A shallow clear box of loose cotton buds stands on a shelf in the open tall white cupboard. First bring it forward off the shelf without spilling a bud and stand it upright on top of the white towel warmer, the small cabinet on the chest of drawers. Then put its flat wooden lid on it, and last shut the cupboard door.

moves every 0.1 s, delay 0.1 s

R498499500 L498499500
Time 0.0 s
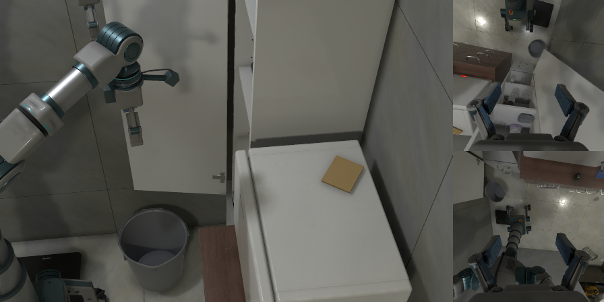C547 R451723479500600500527500404096e396697426 L419717558501600500473500596096e347692578

B502498501
B508491504
B517482509
B525473513
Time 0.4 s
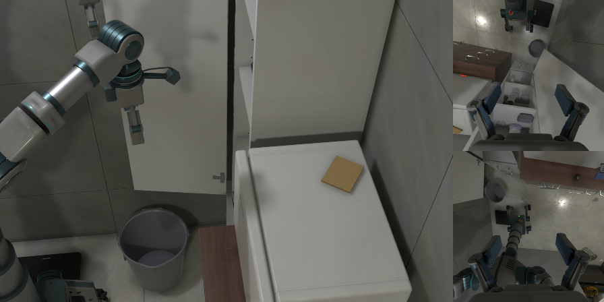C547 R453723479501600500528500404096e398697425 L420717558501600500472500596096e348692577

B531466516
R505501491 B536460518
B541456520
B544454522
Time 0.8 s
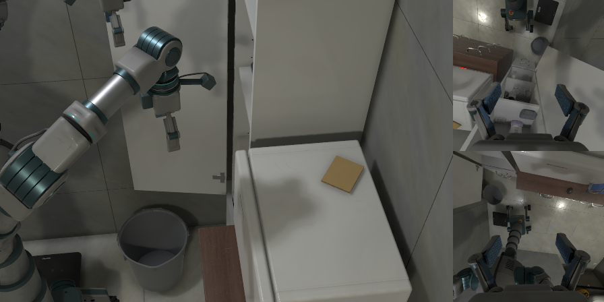C547 R473723474500600500533500405096e418697418 L436717551501600500468500595096e361692567

B545454523
L499499503 B544455522
B541458520
B536462518
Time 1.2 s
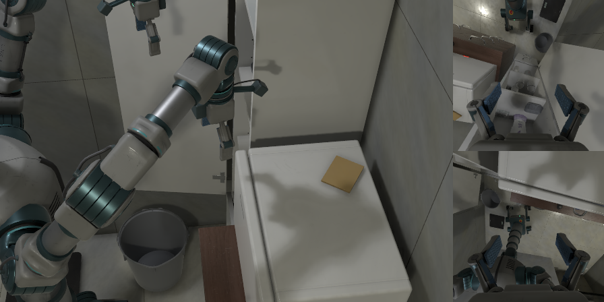C547 R499724469500600501539501408096e447697411 L457717543500600501461500592096e380692556

B531467516
B524474513
B516482508
B508491504
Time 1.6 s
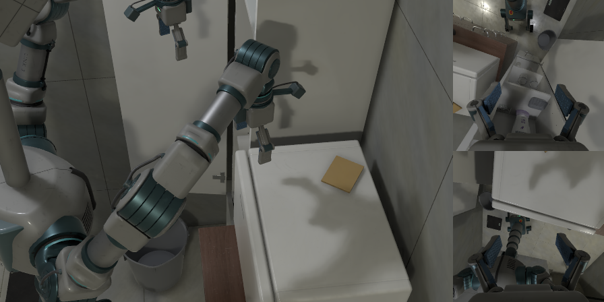C547 R516724467500600501543501410096e468696407 L471717539500600501457499590096e393692549

hold
hold
hold
hold
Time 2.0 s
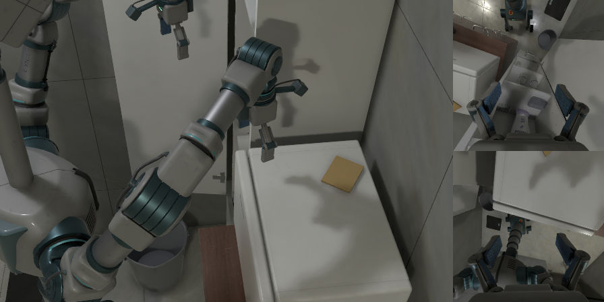C547 R515723468500600500543500410096e471696407 L470717540501600500457500590096e395692548

hold
hold
hold
hold
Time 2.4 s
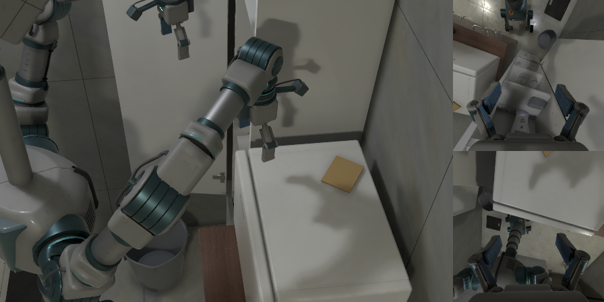C547 R516723468500600500543500410096e471697406 L471717540500600500457500590096e396692547

hold
R500499501500501500500 L499500501500499500494
R508503503501505498500e508505503 L504506502499491502500e511506505
R517508504501510495500e513509502 L509513502498483503487e519511511
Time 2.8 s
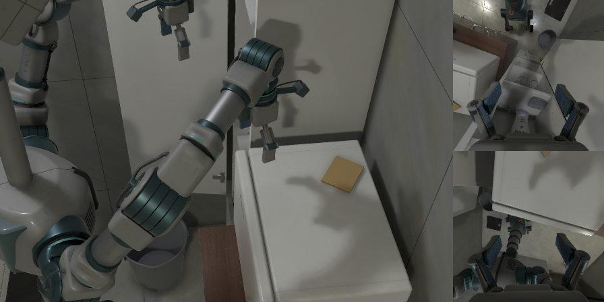C547 R517724467500600501542500409096e472697406 L471717540500600500455500589092e396692547

R525512505502514494500e517512503 L513518503497477504500e521514513
R529513507502516493500e518514506 L514520503497475504493e522516513
R530513507502517492500 L514520502496474504500e521517514
R529512506501517492500e512509511 L514519503496474503492e518515511
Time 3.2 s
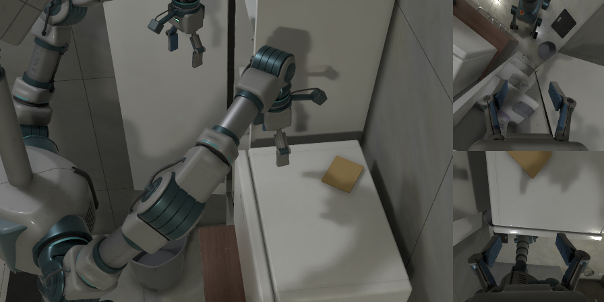C547 R529729470510600502521500402096e478701407 L477726541495600495427500568076e404697552

R528512506501517492500 L513519503495474503500e515511506
R528512506500517492500 L513520502495474502493e512509505
R528512506499517492500e512512518 L514520502495474502500e512513509
R528512506499517491500e516516519 L514519503495474501493e511513511
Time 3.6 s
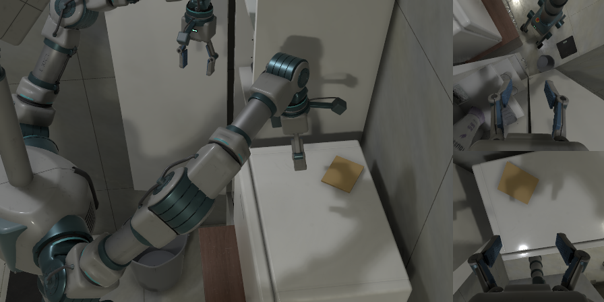C547 R542735473521598499495500400096e482704413 L484735542494599485406500534062e409702556

R529513506499517491500 L515520503495474501500e508513511
R529513506498517492500 L515519503495474500492e507514513
R528512506498517492500e512520532 L514519503494474499500e505515515
R527512506497516492500e512525535 L514520503494474499493e503516516
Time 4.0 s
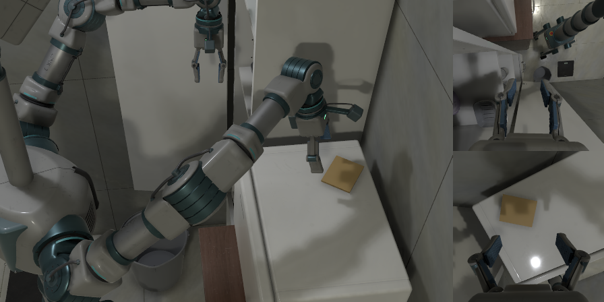C547 R556742476530595490469500405096e486710422 L492744544501597476400500495046e412707561

R524510505497514493500 L515519502495474499500e502513513
R519508503498512494500 L515518502495474498493e500510511
R509503500498507496500 L515519503495473497500e499511512
R501500499 L515519503495474497493e500513513
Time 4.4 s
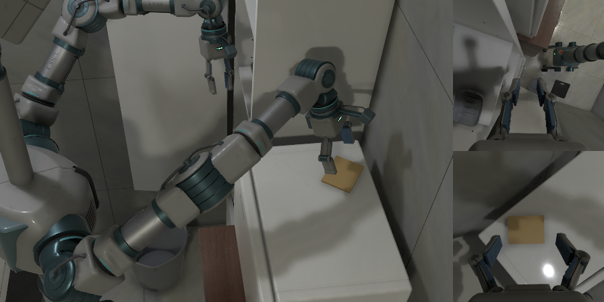C547 R566747479535591480451500413096e490719436 L499753545514595471410500457032e412712567

L516518502495474496500e501510510
L518518502496474495493e501507506
L521518502496474495500e503508505
L523518502496474494493e506508504
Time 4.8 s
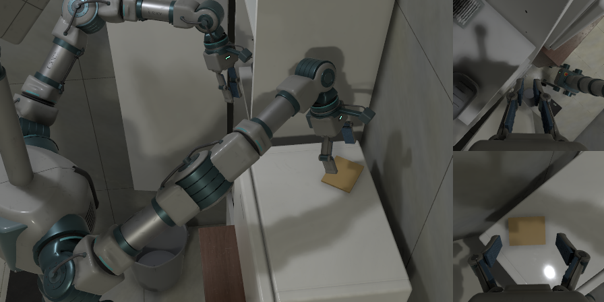C547 R566746479536591479450500413096e490720438 L507762547531591473434500425018e410715572

L525517502497475493500e508509502
L526516502497476493496e511508499
L528514502498477492500e515508496
L532511502498479492495e519507492
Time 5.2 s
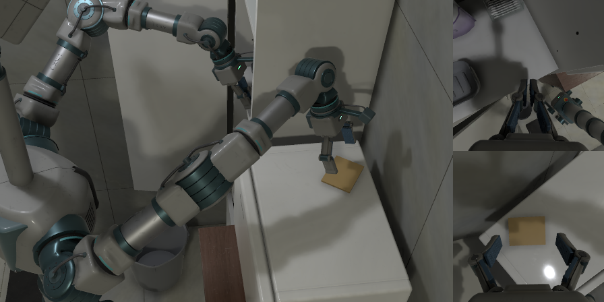C547 R566746479536591479450500413096e490720437 L519770548548586482466499406004e413718573

L539508500499483490500e525507486
L546504500499486489500e531514485
L550498498499492489500e534521485
L551492497499498488500
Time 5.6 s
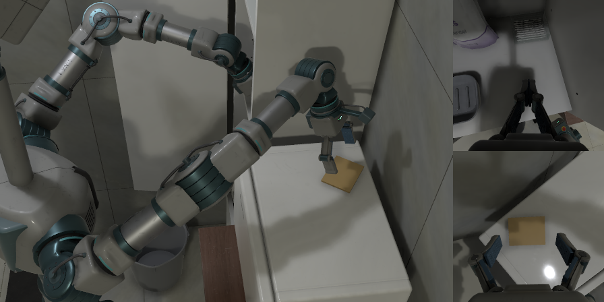C547 R566746479536591479450500413096e490720437 L537774549562578492489499401000e422722568

L550488496500502488500
L547488496500503489500
L537490497500503491500
L525493498500502493500
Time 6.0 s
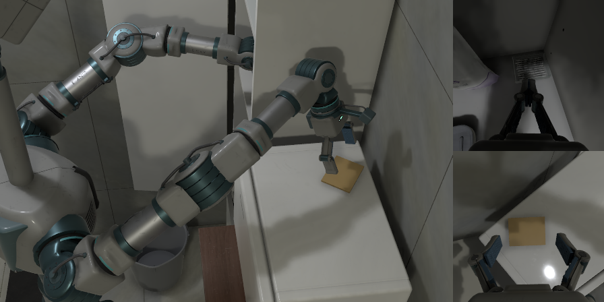C547 R566746479536591479450500413096e490720437 L558770548573568490487499401000e436732561

L512494499
L502496499
hold
hold
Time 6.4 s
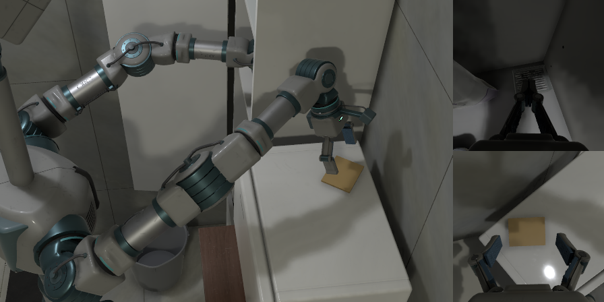C547 R566746479536591479450500413096e490720437 L564769548576564489485500401000e442737557

hold
hold
R496499498 L497498499
R495498498 L496497498
hold
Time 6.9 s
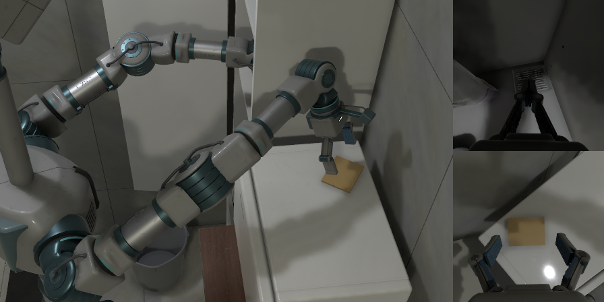C547 R566746478536591479450500413096e490720437 L564768548576564489486500401000e441737557

hold
hold
hold
R502507498 L505502498500500501500
R506515497 L512507496500500502500
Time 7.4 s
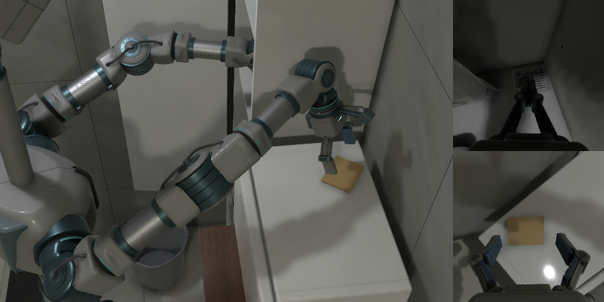C547 R566746478536591479450500413096e490719436 L564768547576564489486500401000e441737557

R509521496 L513512495501500503500
R510521495e511518501 L510513495501500502500
R505516496e511516500 L502512497501500501500
R500511498e508511500 L493510499500500501500
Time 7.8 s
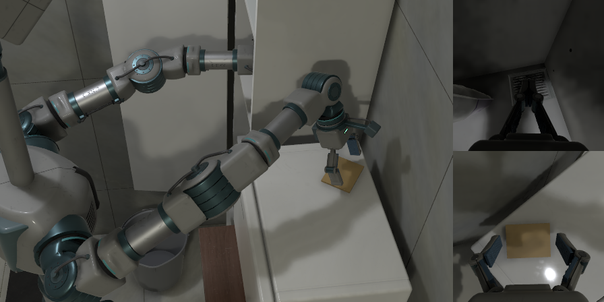C547 R571756477536591479450500413096e493723435 L570774546573567489485500401000e448744549

R498507499 L486504502
R497507500500500500487 L481500503
R497504500 L477498504500500501500
L473499505501500503500
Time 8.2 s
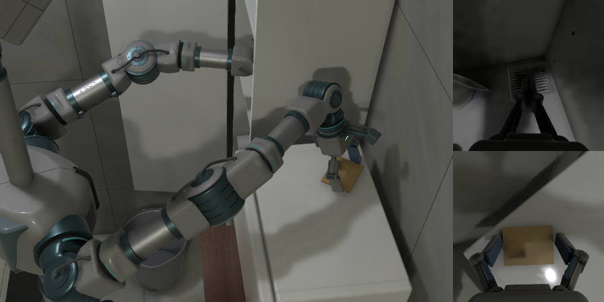C547 R571759477536591480450500413090e495725432 L564776546573568489485500401000e445741555

L469499505501500503500
R498499499 L466499504500500503500
R498490499 L465499504500500504500
R498480499500500500500 L466498505500500504500e480485513
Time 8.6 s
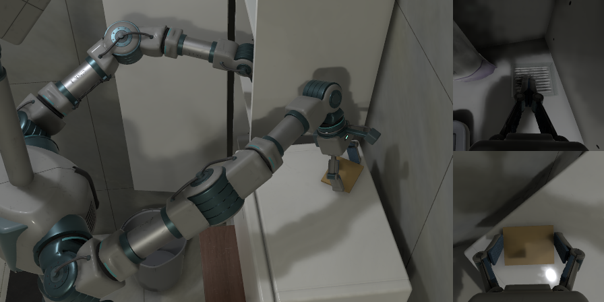C547 R571759477536591479450500413089e495725432 L551777548570571490486500401000e434733564

R497475499 L466498505500500504500
R497476499 L467497504501500504534
R497485499 L474492503
R497495499 L483487502500500503540
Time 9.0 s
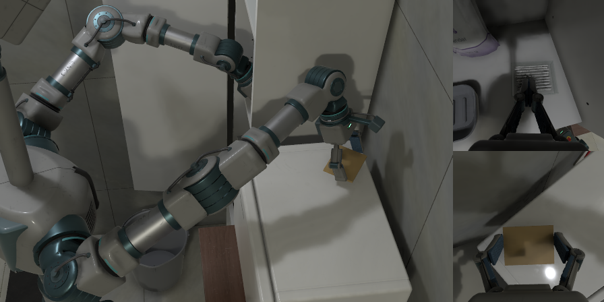C547 R571749477535591480450500413089e493726439 L537776550567574491486501401000e423725570

L495487498500498504540
L503490495500495504540
L504494494501496503540
L501497497501499501540
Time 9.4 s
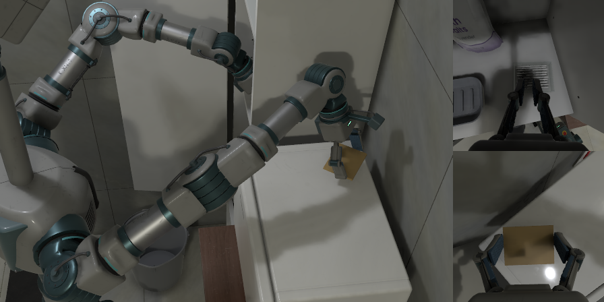C547 R571749477536591479450500413089e492726441 L536772550563577493490500400025e422722569

L499499499500500500540
L498499500500500500540
L498498500500500500526
L499498499
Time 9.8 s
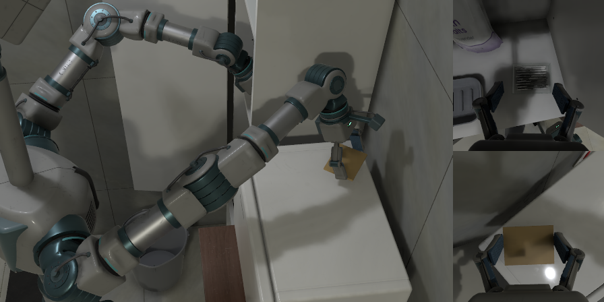C547 R571749477536591479450500413089e492726441 L536772550563578494490500400096e423722568

hold
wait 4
R496500498
hold
hold
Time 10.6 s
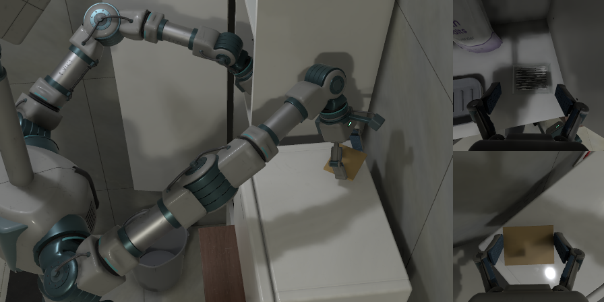C547 R571749477536591479450500413089e492726440 L536772550563578494490500400096e423722568

hold
R497499498 L505500496500497498500
L511502493500495496500
L511505493500496496500
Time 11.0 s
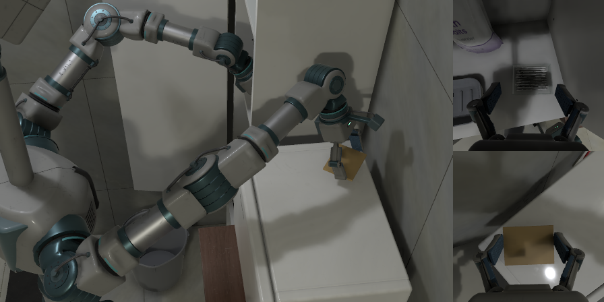C547 R571749477536591479450500413089e492725440 L537772549564577495492500400096e423722567

L508509495500498497500e510509497
L504512498e509513502
L501512499500499499500e507512503
L500511500
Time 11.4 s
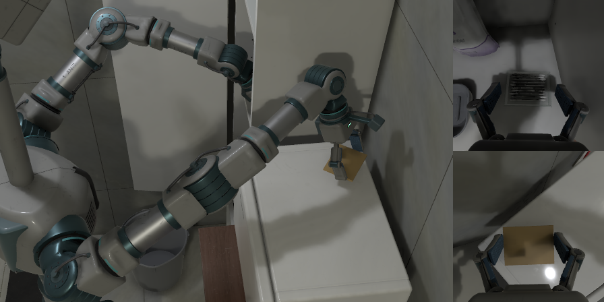C547 R571749477536591480450500413089e492726440 L542776547567574497496500400096e427724565

L500509499500500500500
L499505499
hold
hold
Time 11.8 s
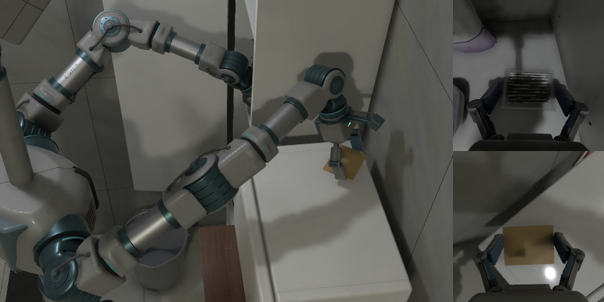C547 R571749477536591479450500413089e492725440 L542781547567574498496500400096e428726566

L498498499500500500488
hold
hold
hold
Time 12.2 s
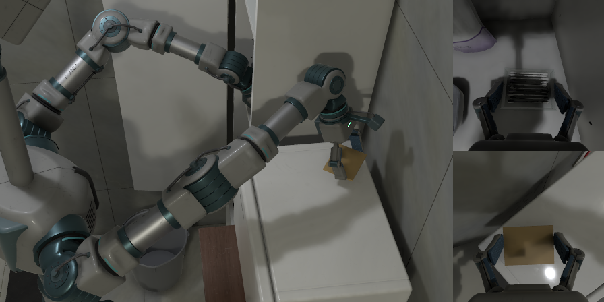C547 R571749477536591479450500413089e492725440 L542781547567574498496500400087e428726566

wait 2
L499497500
L497493501
L495488501
L495485501
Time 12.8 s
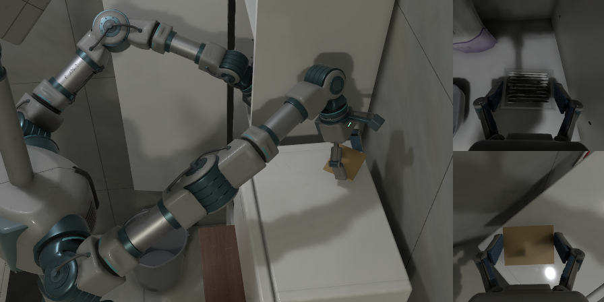C547 R571749477536591479450500413089e492725440 L542780548567574498496500400087e427725566

L495486501
hold
L498497500
hold
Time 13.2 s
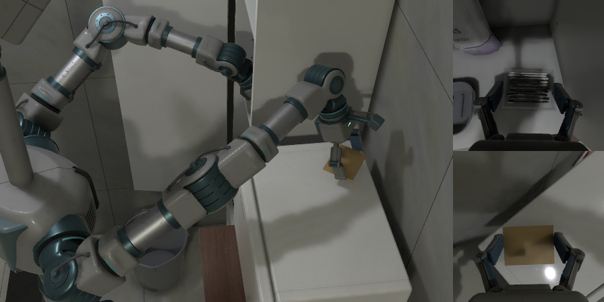C547 R571749477536591479450500413089e492725440 L540775548567574498496500400087e426724567

hold
R494497491500499500500 L489496501500501500500
R489494482500497500500 L479493504500502500500
R484490472501495500500 L467489506500504500500
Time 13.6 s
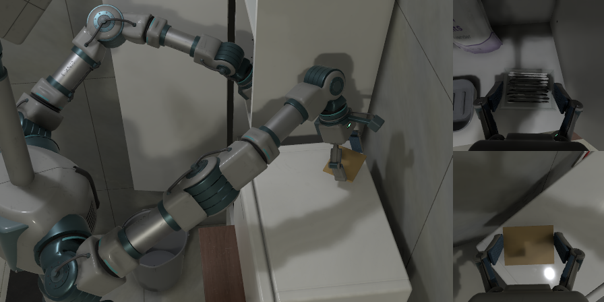C547 R570749475536591479451499413089e492724437 L538775549567574497496500400087e424723568

R480488466501494500500 L457486505500506500500
R478487462501493501500 L452484499500507500500
R478487461500492501500 L451483492500508501500
R480488462500492501500 L455482481500510501500e468496513
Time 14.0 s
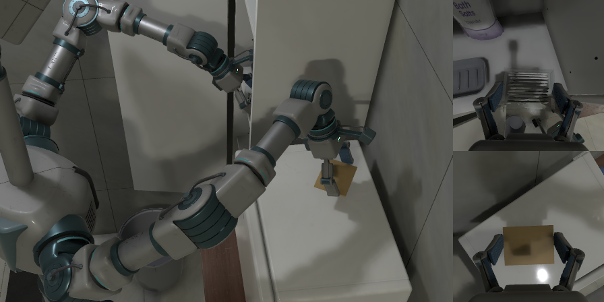C547 R562744461539591484460501408089e491715412 L520769550567574491487500401087e408720577

R482489465500493501500 L460481470500511501500e475495507
R486491473499495501500 L467482460500511501500e486494501
R491494481499497501500 L474483455499512501500e494493497
R496497491 L480484452499511501500e501491493
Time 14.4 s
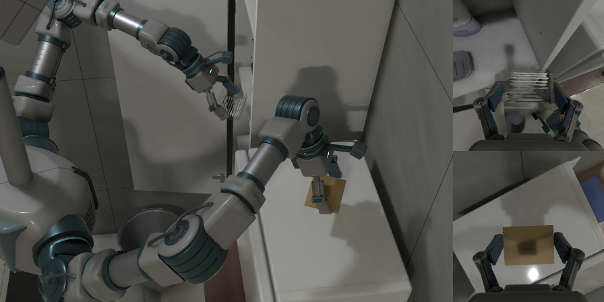C547 R556740447540591488469500405089e487713393 L503762536565574481471501404087e396717580

R499498497 L485485450500510500500e507490489
L494485450500508500500e516488482
L504486450499505500500e524486476
L517487453e531487470
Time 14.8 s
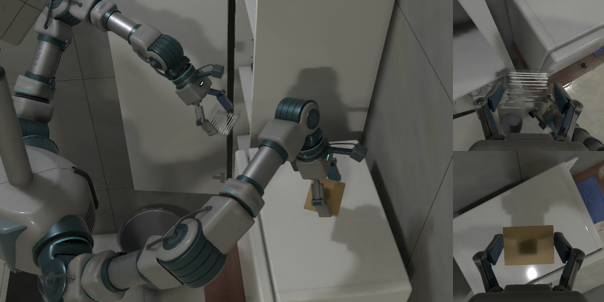C547 R555740446539591487470500405089e487713391 L499756515561574473459500409087e398711575

L528489457500500500500e537489465
L536492463500497500500
L540494468500495499500
L542494469500495498500
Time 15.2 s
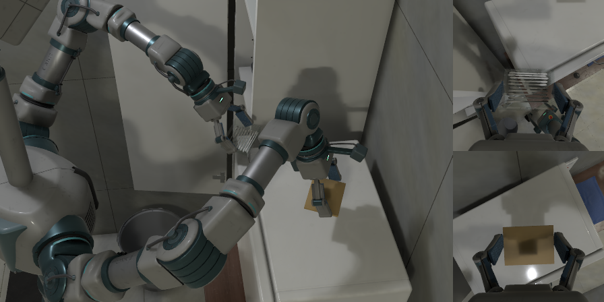C547 R556740446539591487470500405089e487712391 L513752497561575474461500408087e412706560

L541494470499495498500
L538495473499495499500
L533496477500495499500
L525499484500496498500
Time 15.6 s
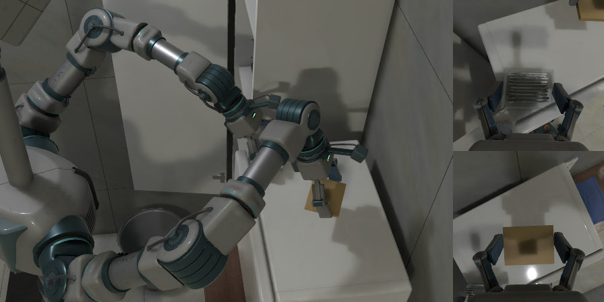C547 R556740445539591487470500405089e487712391 L531751484562575478467499405087e428708543

L516503490
R497498502 L507508496500499499500
R497498502 L502512500500499499500
L499513501
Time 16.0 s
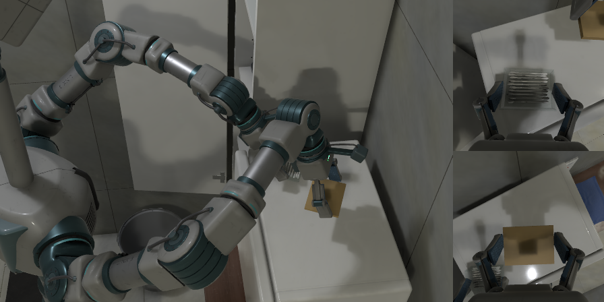C547 R556740445539591487470500405089e487712391 L538754479564574480470500405087e435711534

L498511501
L498506501
hold
hold
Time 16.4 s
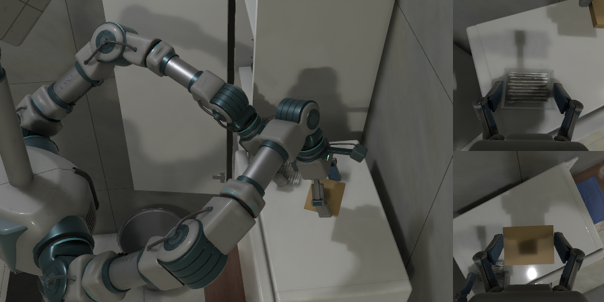C547 R555740446539591487470500405089e487712391 L538758479564574480471500404087e436712535

hold
hold
R500498502
R500497503
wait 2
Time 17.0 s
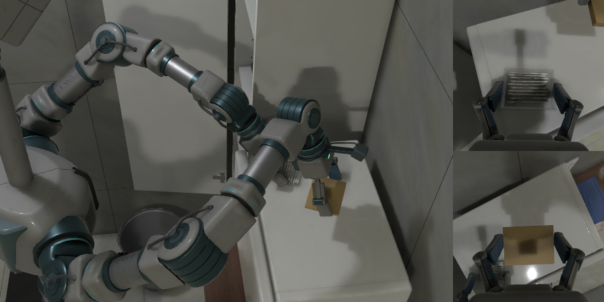C547 R556739446539591487470500405089e487712392 L538758479564574480471500404087e436712535

hold
L499499499500500500510
hold
L499498499
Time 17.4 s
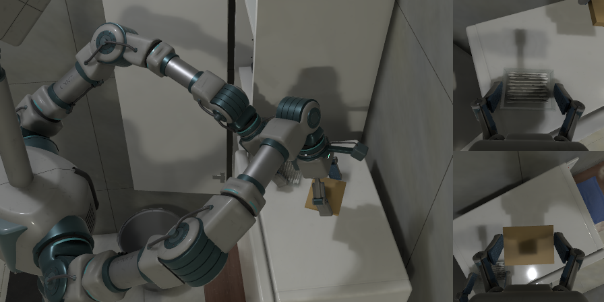C547 R556739446539591487470500405089e487712392 L538758479564574480471500404095e436712534

L498496500
L495488501
R497498502 L491479503e495494500
R493500510 L483475508500501500500e489491507
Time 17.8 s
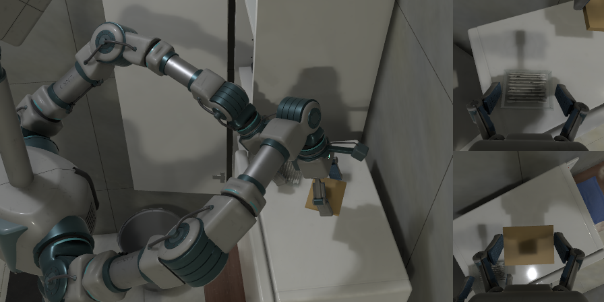C547 R556740446539591487470500405089e487712392 L538755479564574480471500404096e435712534

R489502520 L475476514500503500500e484490517
R483504532 L466484522500505501500
R479505542500499500500e500494525 L458494529500506501500
R477506546 L454499531500507501500
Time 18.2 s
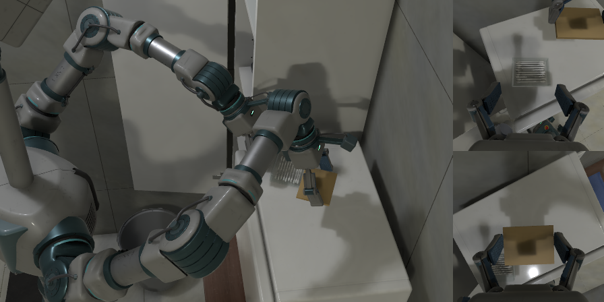C547 R551742456539591487470500405089e487711396 L526748485563575477466500406096e427706542

R477505545 L454500531500508502491
R480506539 L456500532501508502500
R485507530500500500500 L458502533501507502481
R490507519 L459502533501507502500
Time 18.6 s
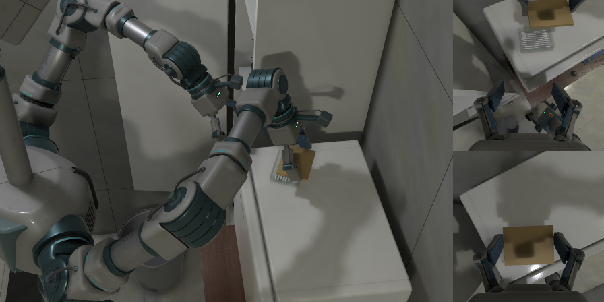C547 R542745475539591487470499405089e486709409 L507748500559575471456500410084e412706561

R493508510 L460502533501508502481e469517536
R496510504 L461502535501508502500e468520534
R498510501 L462502536501507502475e468524532
R499506499 L463502537501507502500e468526530
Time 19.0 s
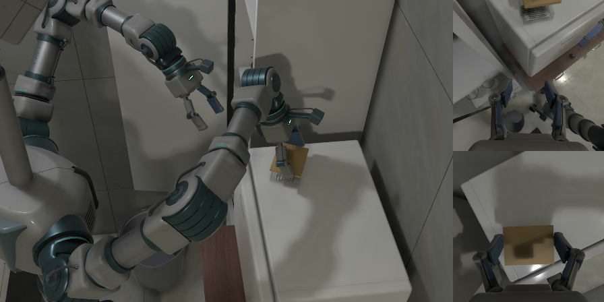C547 R540750479539591487470499405089e487710412 L490749515555577466446501416058e396713577

L464502538501508502472e468527526
L463502538501508502500e468528523
L463502538501507502474e468529520
L465502537501507502500e470527516
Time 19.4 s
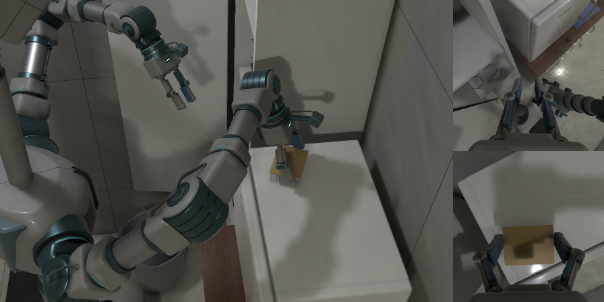C547 R540751479539591487470499405089e487710412 L474751532549578461437501422022e380725589

L467502534501507502483e473525512
L474502527501506502500e480520508
L482501518501504501500e487513504
L491500508
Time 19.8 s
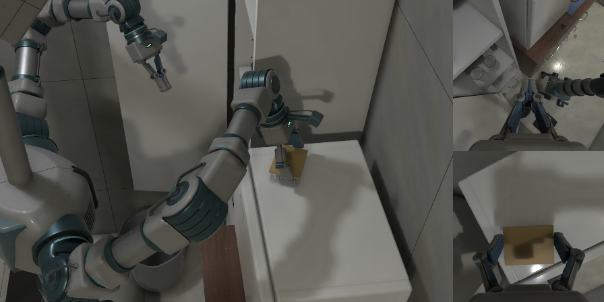C547 R539751479539591487470499405089e487710412 L461752546545579457431500428000e367736595

hold
L500498498
hold
hold
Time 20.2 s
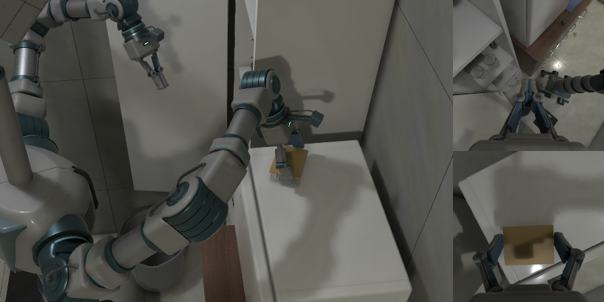C547 R540751479539591487470499405089e487710412 L460752547544579458430501429000e365738595

hold
R500498498 L500498498
R500499497 L501498498
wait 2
R499498498
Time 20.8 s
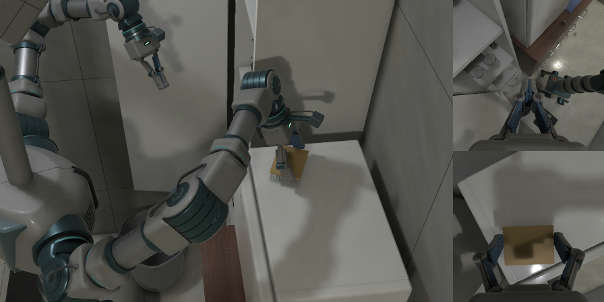C547 R540751479539591487470499404089e487710411 L460752547544579458430501429000e366737595

hold
R499499499
R499501501
R500503502500499500500
R500503502
R499503501
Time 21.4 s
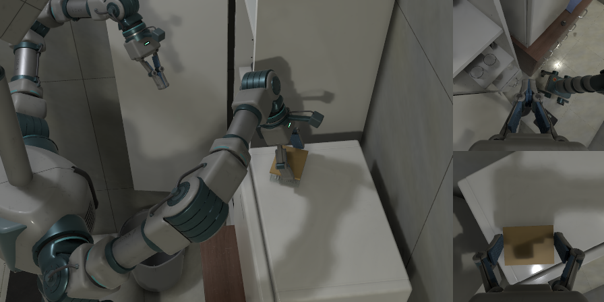C547 R540752480539591487471499404089e488711412 L460752547544579458430501429000e366738595

R499503499
R499504498
R499504498
R499503498
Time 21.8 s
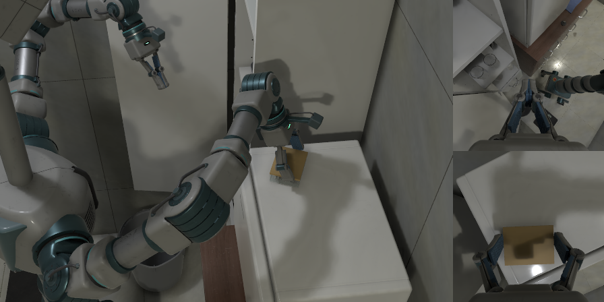C547 R540754480539591488471499404089e488711412 L460752547544579458430501429000e366738595

hold
hold
R500499498500500500510 L492499506498498499500
L484499515496495496500
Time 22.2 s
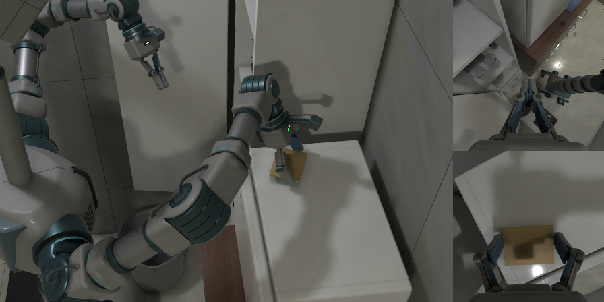C547 R540754480540591488471500404089e489712412 L460752547544579458430501429000e366738595

L474498526495492493500
R498496499e498498504 L466497534493489492500
R498488499 L463498537493488491500
R498479498 L464498537493488491500
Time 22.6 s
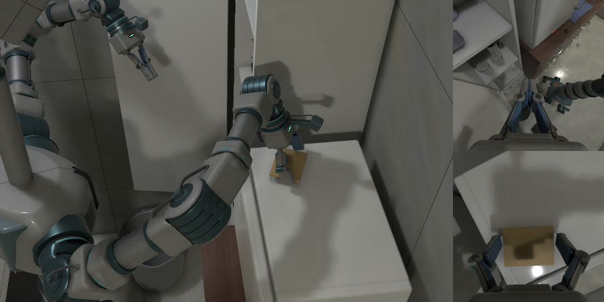C547 R540754480539591488471500404096e488711412 L450752558556571457439500421000e350752596

R496473495 L464498538494488490500
R493470490 L464498538494488490500
R487469481 L464498537495488490500
R483470474 L465497537496488490500
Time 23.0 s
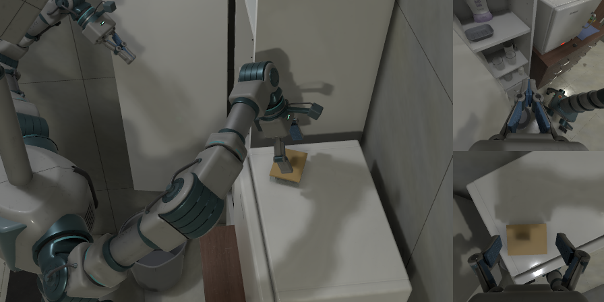C547 R538744479539591488471500404096e485708412 L434752576574556463455500411000e334774591

R484476476 L464497538496488489500
R489483483 L464498538496488489500e484535480
R495492491 L464498539497488489500e489532482
R499497497 L466498541497488489500e492527484
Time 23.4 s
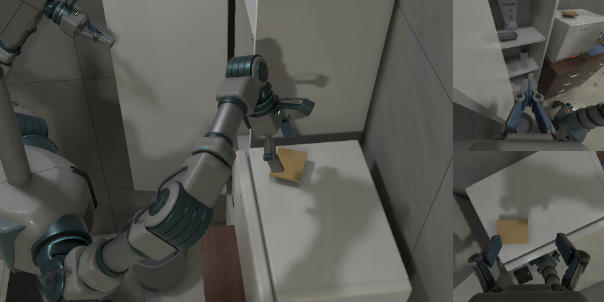C547 R532734470540591488471500404096e481704404 L417751592588540474472500404000e324790582

L473497545498488489500e495519488
L484495546499488489500e495506493
L505495538499492493500e496491501
R499499498 L525495527500496497500e503483510
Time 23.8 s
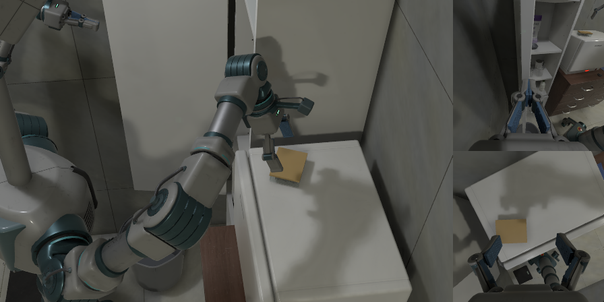C547 R532733469540591488471500404096e481704404 L406750612597523489489500401000e321798576

L538494513e509480515
L539494501e509483513
L525494486501501500500e504492506
L509494473501502500500e499500499
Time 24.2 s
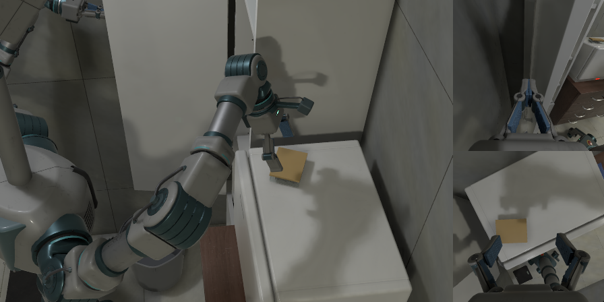C547 R532733470540591488471500404096e481704403 L419749620597521492492500400000e324791581

L500493467500503501500e497503497
L499492463500505501500e498501498
L502491457500507502500
L505489450501509503500e502497503
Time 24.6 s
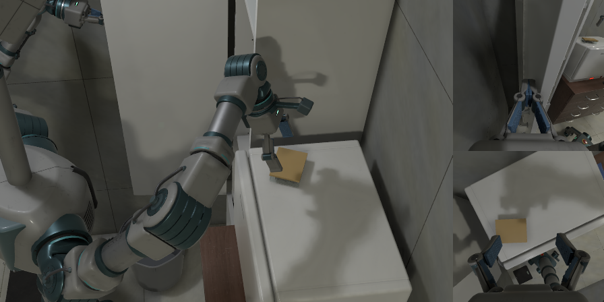C547 R532733469540591488471500404096e481704403 L421747607597522488488500401000e323792580

L507488447501509503500e504495505
L510489447501508502500e505492506
L514491449501508502500e506488508
L518492450500508502500e510485511
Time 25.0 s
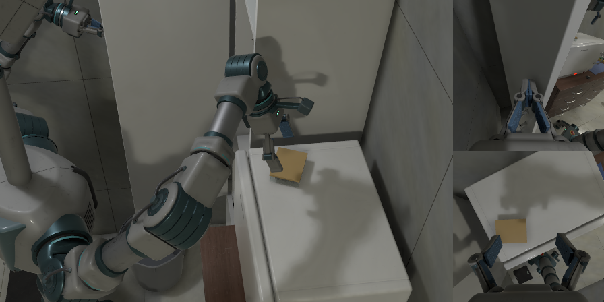C547 R532733469540591488471500404096e481704403 L425743586594526477476500403000e324789582

L522492452500507502500
L525492454501506502500
L528494455501506501500
L531494457500506501500
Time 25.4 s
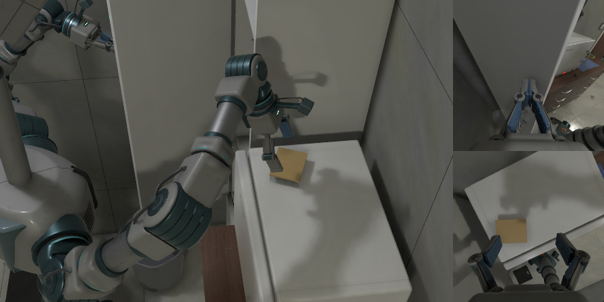C547 R532733469540591488471500404096e481704403 L434741565590529468466500406000e329780587

L534495461500505501500
L537495463501504500500
L539496466501503500500
L541497468500503501500
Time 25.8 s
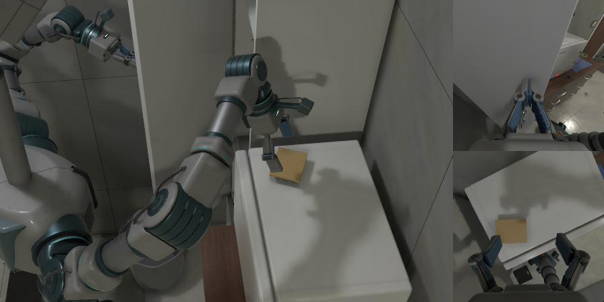C547 R532733469540591488471500404096e481704404 L449739548587531461459500409000e340764594

L543498472500503500500e541461505
L545498476500502500500e541462502
L545498480
L544500483500501500500
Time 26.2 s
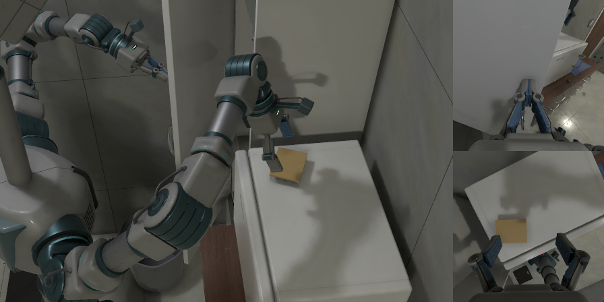C547 R532733469540591488471500404096e481704404 L468739536584533457454500411000e357747597

L542500487
L540500491
L537501494501499499500
L534501496e530487492
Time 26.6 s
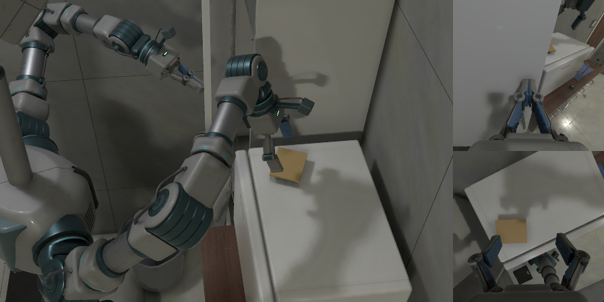C547 R532733469540591488471500404096e481704404 L487739530583533455453499412000e375737595

L531500498500499499500e526489492
L527500499e524494494
L521500500
L516499501
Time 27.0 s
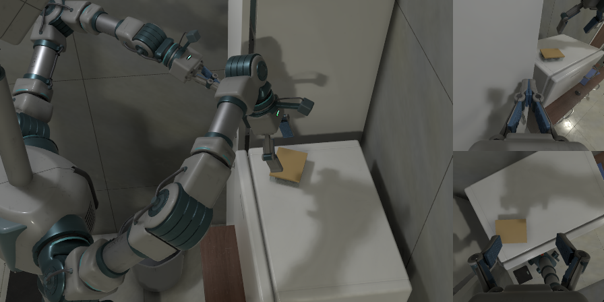C547 R532733469540591488471500404096e481704404 L501741528583533456453500412000e387733592

L513500501500499499500
L508499501
L495499501
L480498503500499500540
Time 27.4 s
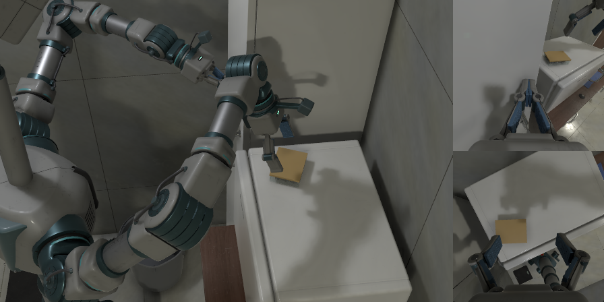C547 R532733469540591488471500404096e481704403 L507741529584533456454500411000e391733591

L466499506500499500540
L458498507500500500540
L462498506500501500540
L473499504501500500540
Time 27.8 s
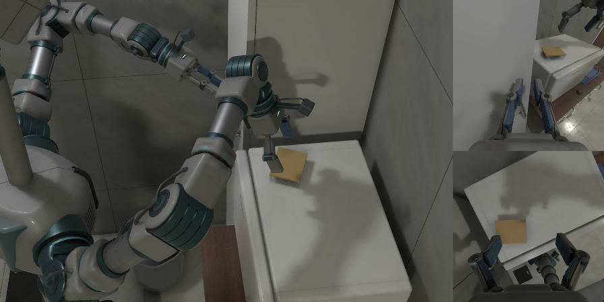C547 R532733469540591488471500404096e481704403 L494741532584532457455500411031e380736595

L487499501500500500540
L497499499500500501527
hold
hold
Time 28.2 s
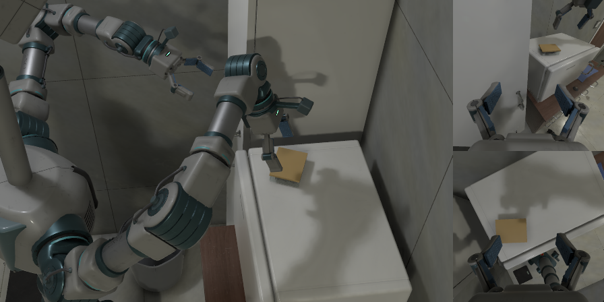C547 R532733470540591488471500404096e481704404 L487741533584532457455500411096e373739596

hold
hold
hold
hold
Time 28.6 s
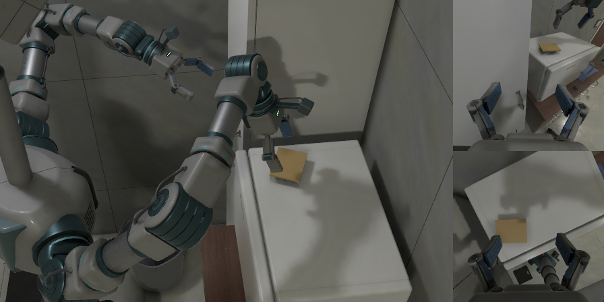C547 R532733469540591488471500404096e481704403 L487741533584533457455500411096e374739596

hold
hold
hold
hold
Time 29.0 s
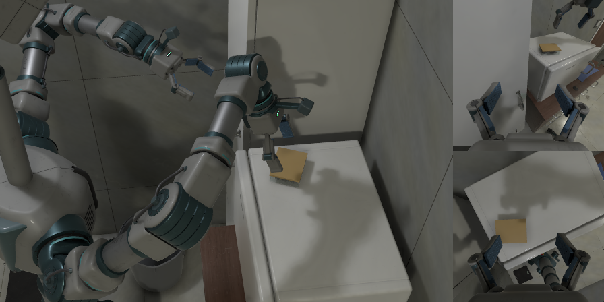C547 R532733469540591488471500404096e481704403 L487741533584533457455500411096e374739596

done
